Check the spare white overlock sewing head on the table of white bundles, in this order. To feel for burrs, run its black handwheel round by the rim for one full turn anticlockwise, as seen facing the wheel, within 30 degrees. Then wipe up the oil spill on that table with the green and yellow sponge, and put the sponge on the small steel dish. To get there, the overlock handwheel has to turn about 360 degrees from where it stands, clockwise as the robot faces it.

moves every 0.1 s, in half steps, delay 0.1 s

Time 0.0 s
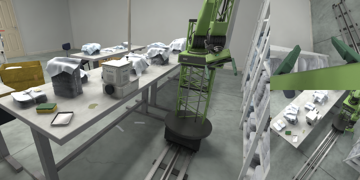C524 R598561425486556418419540542104e608410478

hold
R500496500
R500490500e500490500
R500480500e500480498
R500472500e499472498
R500464500e500464500
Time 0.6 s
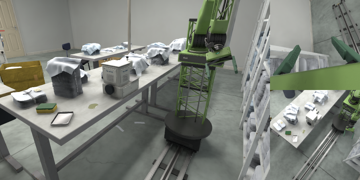C524 R598557425486556418419540542104e608407478

R500456500e501456504
R500448500e503448511
R500452500e502452507
R500460500e500460500
R500464498e500462498
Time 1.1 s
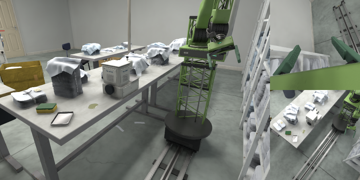C524 R598545425486556418419540542104e608395480

R500460500e500460500
R500460502e499460498
R500460500e499460498
R500458500e500458500
R500456500e501456502
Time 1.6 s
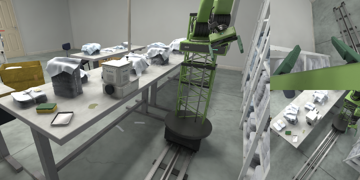C524 R598534425486556418419540542104e608384480

R500460500e500460500
R500464500e499464496
R500462500e500460498
R500458500e501458502
R500460500e500460500
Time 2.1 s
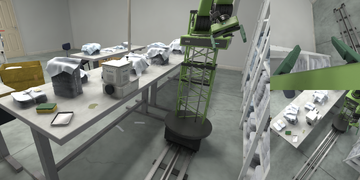C524 R598524425486556419419540542104e608373480

R500462500e500462498
R500462500e500462498
R500458500e500460500
R500458500e500458500
R500460500e500460500
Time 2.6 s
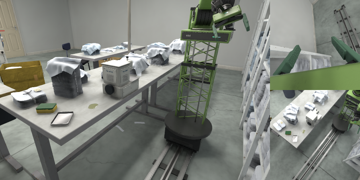C524 R598511425486556418419540542104e608362480

R500462500e500462498
R500462500e499462498
R500466500e498466491
R500474500e497474487
R500484498e498484491
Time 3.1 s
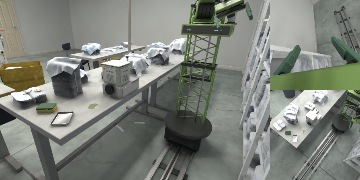C524 R598501425486556419419540542104e608351479

hold
hold
hold
hold
hold
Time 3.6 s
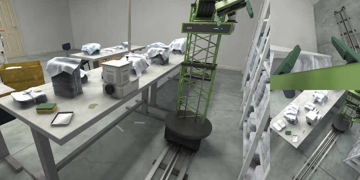C524 R598500425486556418419540542104e608349478

R498514510507506489500
R493530519512512476500
R489544526518518467500
R486554532524522463500
R487560538528528460500
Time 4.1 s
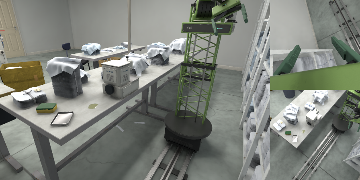C524 R597508429489567426432549555104e605350478

R486564542533532459500
R485566544534534461500
R485568546536536464500
R485566546539540468500
R485564546540542473500
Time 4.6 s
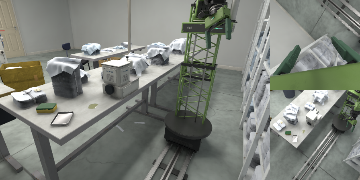C524 R592526441498588453474545585104e596354476

R485564546540544479500
R481562545539546483500
R483558543538548489500
R484552541537548493500
R489544534532542497500
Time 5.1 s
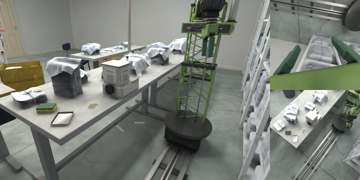C524 R588543454501599488521512597104e590364469

R489536528525534500500
R492532525523530499500
R489536528526536502500
R486544534532542506500
R484552541538550512500
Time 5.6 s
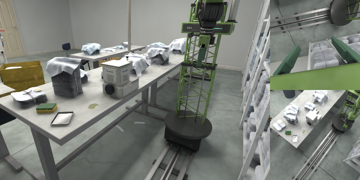C524 R585553462501599512552489585104e587374462

R481554543540548514500
R481552545541542518500
R480554549544538523500
R480556547544534529500
R478554546543528533500
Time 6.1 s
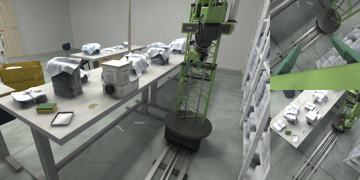C524 R579568474498587549585476547104e583395449

R477550544540522537500
R477546542537518540500
R481538535532514537500
R486530525523508530500
R490518516516504520500
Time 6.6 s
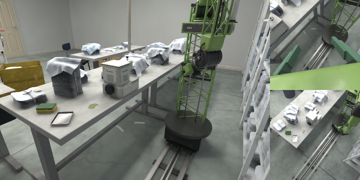C524 R574580485484562577597495524104e583423437

hold
hold
hold
B502500498
B507500494
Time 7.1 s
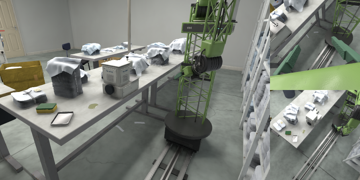C524 R573582486481557580597500522104e584430434

B514500488
R500502500 B521500482
B528501476
B534502470
B541503465
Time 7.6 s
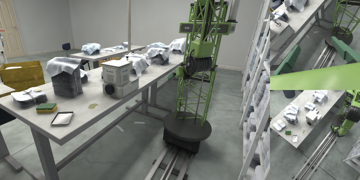C524 R560582482487557581599500516104e570430430

B546504461
B552506457
B556508453
B560511449
B563514446
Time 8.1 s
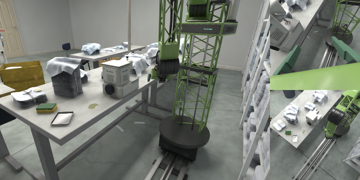C524 R526582473500557582600500500104e530430420

B565517444
B566521443
B567524443
B566527443
B563529443
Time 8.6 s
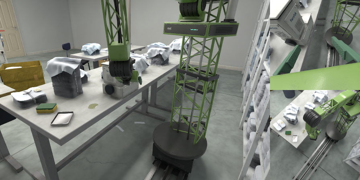C524 R486582463518557580598500478104e479430412

B560531444
B556533446
B552533449
B548532452
B543532455
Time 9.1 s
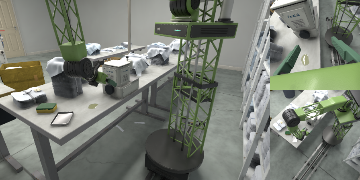C524 R453582458534557575591500459104e434430409

B537530459
B531527464
B526524469
B521520475
B516516480
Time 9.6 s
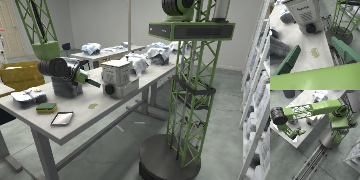C524 R434582457544557569584500446104e406430412

B511511486
B506507492
hold
hold
hold
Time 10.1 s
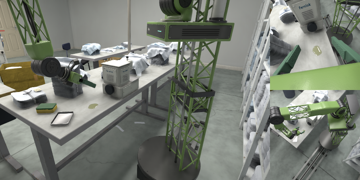C524 R429582456546557567582500443104e398430413

hold
hold
R510506517509500506500
R524514535518500513500
R535524550524500518500
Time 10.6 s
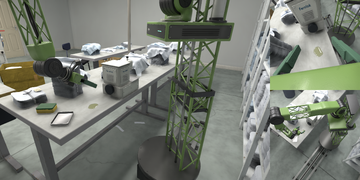C524 R431583459545556570582505443104e398431413

R540528561528500521500
R542530564527498523500
R539528559523498524500
R533526549519498523500
R528524544516498520500
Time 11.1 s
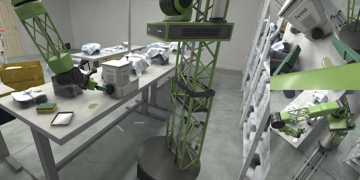C524 R442591475534546582578535448104e395448411

R524522537511500515500
R518518529507500512500
R512514519504500509500
R509508513502500507500
R504504507
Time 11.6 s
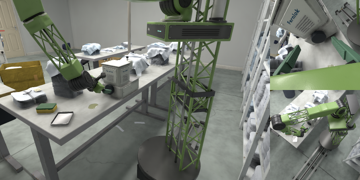C524 R446595483528544586573548452104e393459412

hold
hold
hold
R506512510504500507479
R512524517511500515500
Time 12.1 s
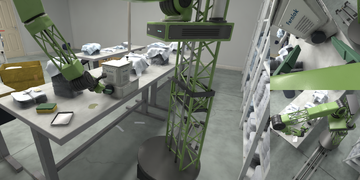C524 R447596484527544586572550452104e393460412

R512532517515498522500
R511534515519498530500
R511532515521498532500
R508526516521498532500
R507518520519500530500
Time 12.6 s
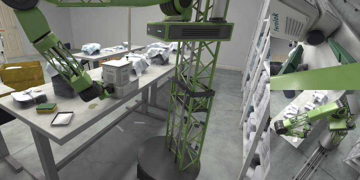C524 R450605489516534593557574463083e394478408

R506514526517500525500
R505512530514500520500
R505508530509500515500
R503506528504498507500
R501506521502498500481
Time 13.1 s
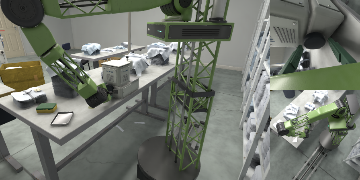C524 R452608496511525596541587473083e394491410

R501502511500500500500
hold
hold
hold
hold
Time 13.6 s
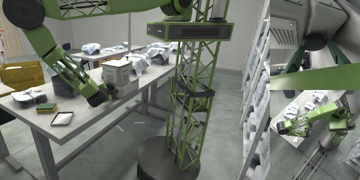C524 R452609498510524596540588473070e393493413

R500500500491500485500
R500502498482500471500
R500502498473500458500
R502502499469500451500
R502502499465500448500
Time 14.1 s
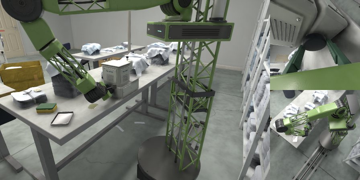C524 R452609498518535592560570462070e390487418

R502502499464500446500
R502502499463502448500
R502500499467502451500
R502500499468502453500
R502500499470502455500
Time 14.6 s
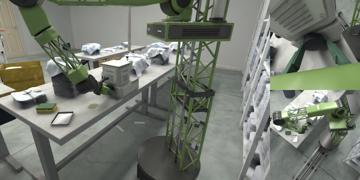C524 R453609498539549578583519447070e384474433

R502500499471502458500
R502500500473502458500
R502500500473502458500
R502500500471502458500
R502500500471502458500
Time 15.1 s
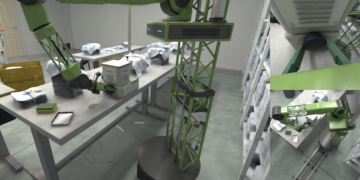C524 R453609497559547565581471449070e380470446

R502500500472502456500
R504500501470502454500
R504498501468502453500
R504498501472500456500
R504500501475500461500
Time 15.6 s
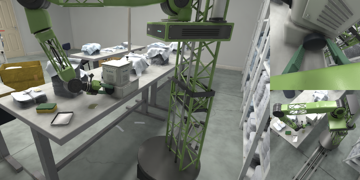C524 R454609497578534552557427463070e378474458

R504500501481500470500
R504500501486500480513
R504500501492500490500
hold
R500500502
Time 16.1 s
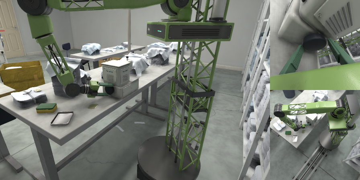C524 R454608497584524549541413474083e378480462

hold
R498502500509500513500
R498502500521500532500
R500502500528500544500
R498502501532500547500
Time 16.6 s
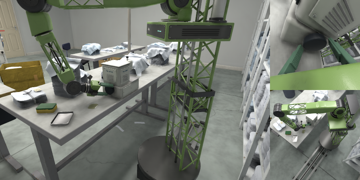C524 R454609497579532552554424465083e378477461

R496502501532500547500
R498502501530500546500
R500500502528500544500
R498500501528500544500
R496500501528498544500
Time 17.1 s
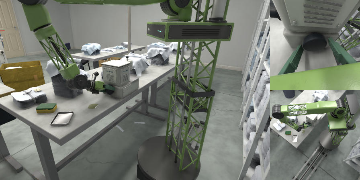C524 R454609497562547563579466448083e379470451

R496500501529498542500
R498500501529500542500
R498500501528500544500
R498500501530500545500
R498500501530500546500
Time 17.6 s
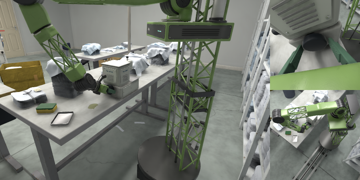C524 R453609498541549577583515446083e383471438

R498500501531500549500
R498498501533500549500
R496498501535500552500
R498498501538498557500
R498496501536498554500
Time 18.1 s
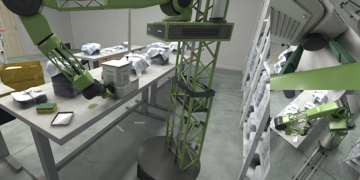C524 R452609498520538591563566459083e388482422

R498496500529500542500
R500498502518500527481
R500500500509500513500
R500500500
hold
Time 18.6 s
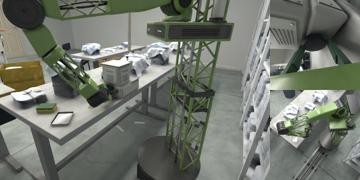C524 R452608499511524596540588474071e393493414

R500500500495500495500
R500502500488500483500
R500502500479500468500
R500502498472500456500
R500502498467500451500
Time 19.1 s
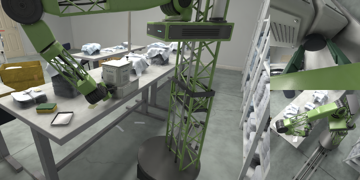C524 R452609498516532593555576465071e391489416

R502502499463500448500
R502502499464500446500
R502502499465502448500
R502502499466502453500
R502502499468502455500
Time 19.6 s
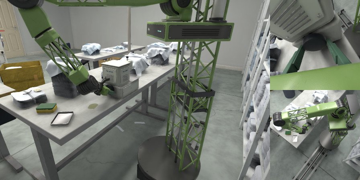C524 R453609498536547581581526448071e385475431

R502500499469502457500
R502500499471502458500
R502500499471502458500
R502500499471502458500
R502500500471502458500
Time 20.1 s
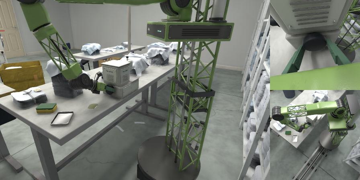C524 R453609497556548567582477448070e381470445

R504500501471502458500
R504500501472502456500
R504500499470502454504
R504500499468500453500
R504500501472500456500
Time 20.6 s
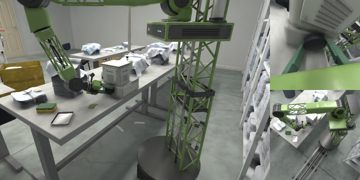C524 R454609497575537555562433460070e378472457

R506500501476502463500
R506500501482502473500
R504500501488500483513
hold
R502502500499500498500
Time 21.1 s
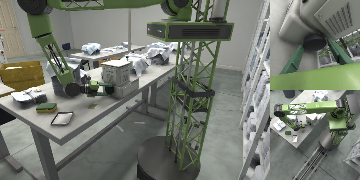C524 R454608497583525549542413473077e378480462

hold
R500500500
hold
hold
R500500500512500517500
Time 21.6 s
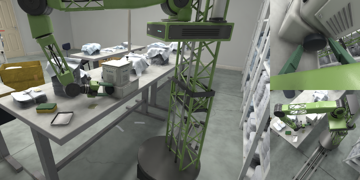C524 R454608497584524549541412474083e378480463

R500502502526500537500
R498502500530500546500
R498502501530500546500
R496502501532500547500
R498502500530500546500
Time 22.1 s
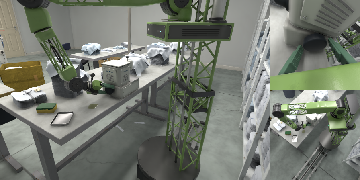C524 R454609497572540557568441456083e378473457

R498502501528500544500
R498500501528500544500
R498500501528500544500
R496500501529500542500
R496500501529500542500
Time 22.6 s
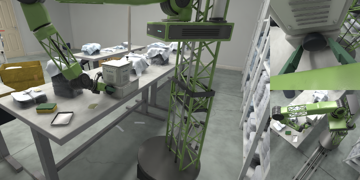C524 R453609498553550569583488446083e381470446

R498500501528500544500
R500498502528498544500
R498500501530498545500
R498500501531500549500
R498498501533500551500
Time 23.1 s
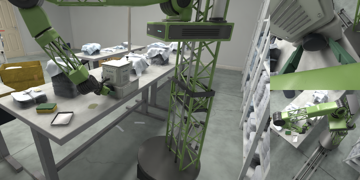C524 R452609498531546583578537450083e385475431

R498498501536500554500
R496498501538500557500
R496496501535500552500
R500498502527500540500
R500498500517498525482
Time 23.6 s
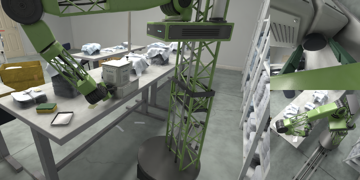C524 R452609499513528595547583469083e391489416

R500500500508498510500
R500500500
hold
hold
R500500500500500500494
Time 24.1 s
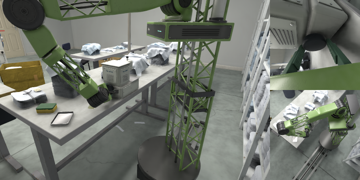C524 R452608498510524597541588474070e393493413

R500500500494500492500
R500502500487500478500
R500502500478500466500
R502502500470500455500
R502502500465500448500
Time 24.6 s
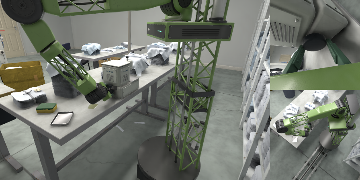C524 R452609498516533593556574464070e391489416

R502502500464502446500
R502502499463502448500
R502502500465502450500
R502500500468502453500
R502500500470502455500
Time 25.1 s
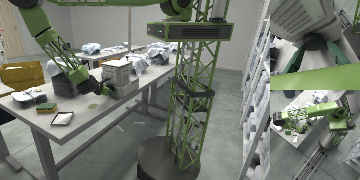C524 R453609498537548580582524448070e385475431

R502500500469502457500
R502500500471502458500
R502500500471502458500
R502500500471500458500
R502500500471500458500
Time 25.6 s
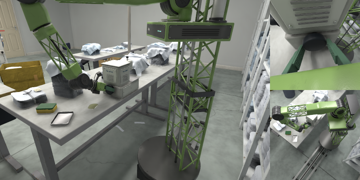C524 R453609497557548566581475447070e381470446

R502500500472500456500
R502500500470500455500
R504500501468500453500
R504498501470500454500
R504500501473500458500
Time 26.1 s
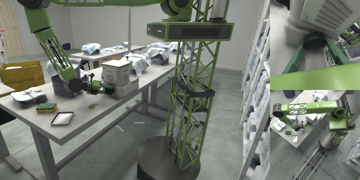C524 R454609497576536554560430461070e378473457

R503500503478500466500
R503500503483500475500
R503500503489500485513
hold
hold
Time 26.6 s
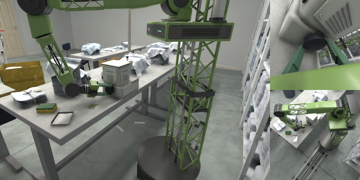C524 R454608497584524549541413473070e378480462

R500500500498500500500
hold
hold
R485496478502500500500
R467490457503496503500
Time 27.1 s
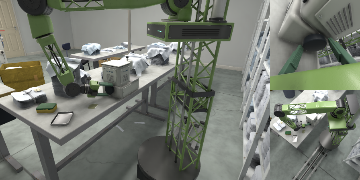C524 R454608497584524549541412474083e378480463

R444484443507482512500
R426480443511470521521
R406480440513466532500
R391482440513466538500
R383482440511468540500
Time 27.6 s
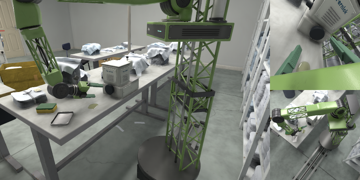C524 R437604482569532565558422477095e383469438

R381484440508472541500
R379486441508476543500
R378488443505478545500
R376490445503480546500
R375492447501480546500
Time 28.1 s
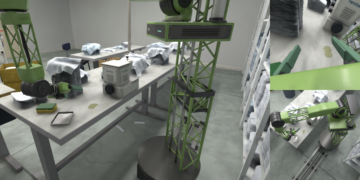C524 R401599464531548582590457491104e391455417

R383494448500484543500
R394496453499488539500
R410498463498490533500
R429502472500490527500
R449508481499494520500
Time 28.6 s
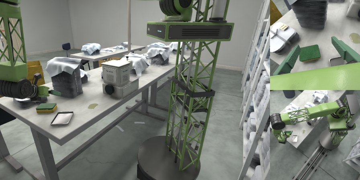C524 R373598451503554584600492502104e395451410

R466512487499496514500
R481508495
hold
hold
hold
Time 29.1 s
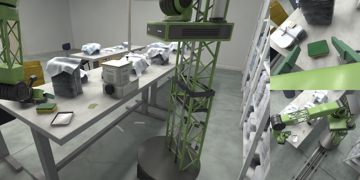C524 R366600449496555584600500505104e395453408

hold
hold
R500516516
R501534531
R500550535500498500500
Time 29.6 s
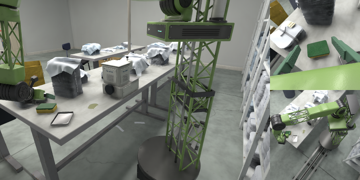C524 R366602451496554584600500505104e395454409

R499558529
R500556518
R500550510
R501536504
R501524502
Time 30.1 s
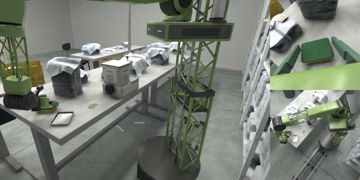C524 R366616457495554584600500506104e392468413

R498512500
hold
R500500500
R502500500500500500471
hold
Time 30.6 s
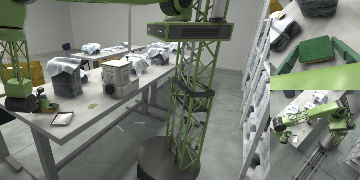C524 R366618457495554584600500506104e391471414

R500500500
hold
hold
R500500500
hold
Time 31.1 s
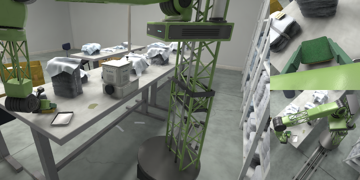C524 R366618457495554584600500506077e391471414

hold
R508480502
R517458504500496500500
R537448509500486500500
R556454514500474500500
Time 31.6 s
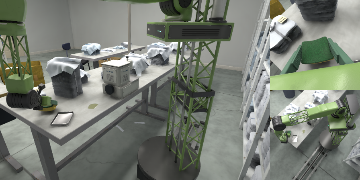C524 R368614457494554584600500507076e392466413

R558464514500464500500
R557474512499456498500
R551484511499454498500
R547490510500454498500
R544496507500454500500
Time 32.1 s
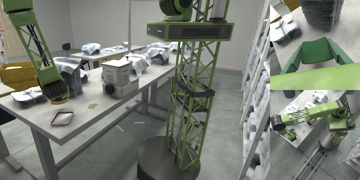C524 R384605461462555574589500545076e395455408

R544498505498454500500
R546502505499454498500
R547504503500454498500
R549506504500452500500
R556510506498452500500
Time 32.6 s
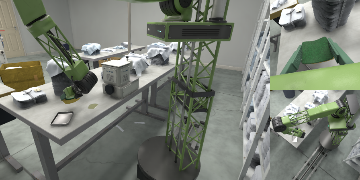C524 R396604462437557554564499576076e395463408

R566518508498454500500
R574528508498458500500
R569540511500472502500
R556546514500486502500
R535546509
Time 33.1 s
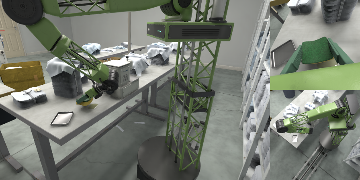C524 R415612465422558524530500595076e390489417

R516538504
R506522501
hold
hold
hold
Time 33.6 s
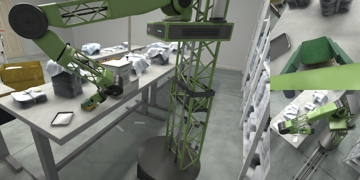C524 R419618465422557524529500596077e392502418

R500506516
R506512534
R519510540
R536506531
R547504511
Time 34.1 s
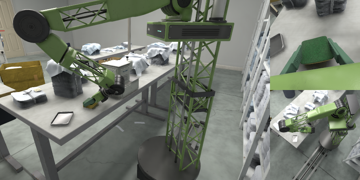C524 R422620472421557524529500596077e389506426

R546502489
R535502465
R516502452
R489502452
R468502461
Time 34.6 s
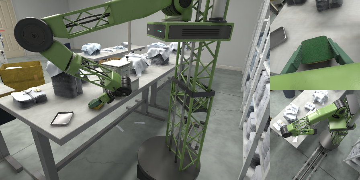C524 R430620465421557523529500596077e397513413

R455502483
R452502503
R460502527
R479502544
R503502548
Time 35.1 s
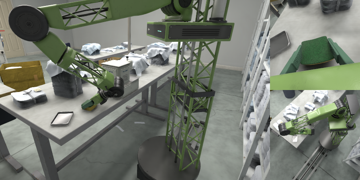C524 R419620466422557524529500596076e393504415

R522502543
R541502527
R548502506
R543502478
R528502460
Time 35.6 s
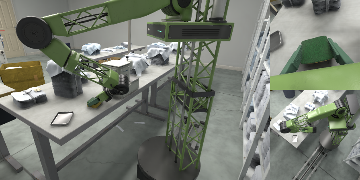C524 R426620472422557523529500596077e391512426

R506498452
R485492451
R469480457
R462468464500498500500
R455462466500492500500
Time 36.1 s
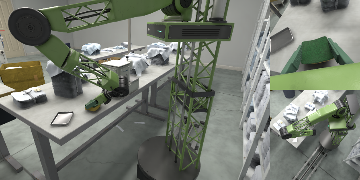C524 R425617460421557523529500596076e399506405

R449464463500488500500
R444470459500482500500
R443478457500480500500
R449486463500486500500
R464492471500492500500
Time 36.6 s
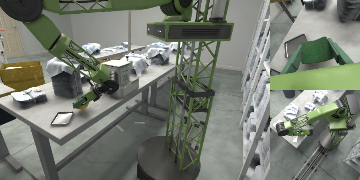C524 R412609450419557514517500599076e395487407

R481496485
hold
hold
hold
hold
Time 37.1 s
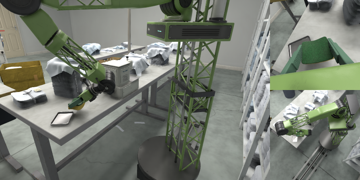C524 R407608446419557511513500599076e395482407

R487490485500498500500
R473482467500494500500
R461486449500486502500
R453500441500478500500
R454516443500476500500
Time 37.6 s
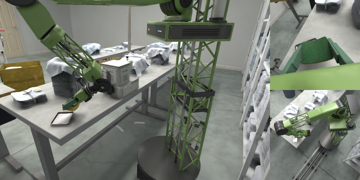C524 R401606438418557505506500600076e396475405

R464528452500478500500
R477538468498486500500
R486538482498492500500
R494532492
R499524498
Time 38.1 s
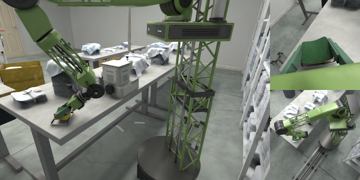C524 R393614428418557493492500600076e395477407

hold
R500504500
hold
hold
R500500500500500500525
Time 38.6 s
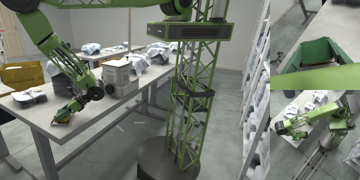C524 R393616428418557493492500600076e395480407

hold
hold
hold
hold
hold
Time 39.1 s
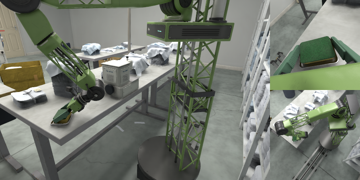C524 R393616428418557493492500600101e395480407

R500498500
R500486500
R500470500500500500503
R502454499
R504442499
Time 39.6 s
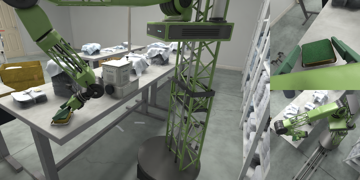C524 R393612428418557493492500600104e394477407

R503428495
R506420493
R510420492
R510428494
R508442494
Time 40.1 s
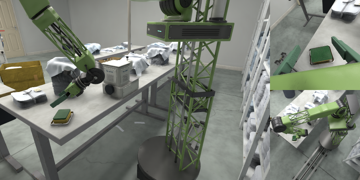C524 R396591427418557493491500600104e397457405

R508458494
R505478495
R500492498
hold
hold
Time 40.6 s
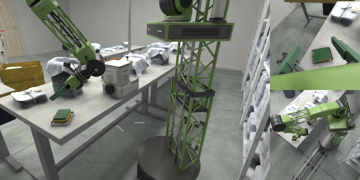C524 R397584426418557493492500600104e399447403

hold
hold
hold
hold
hold
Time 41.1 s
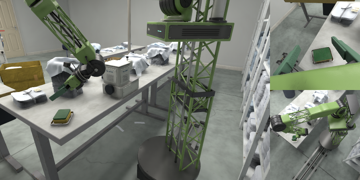C524 R397584426418557493492500600104e399447403

hold
hold
hold
hold
hold
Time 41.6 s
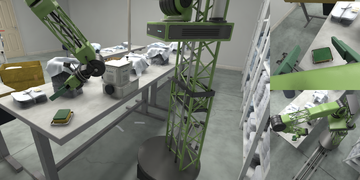C524 R397584426418557493492500600104e399447403

hold
hold
hold
hold
hold
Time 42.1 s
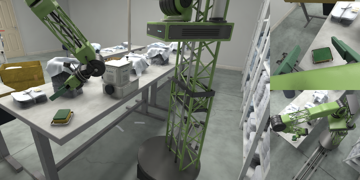C524 R397584426418557493492500600104e399447403

done
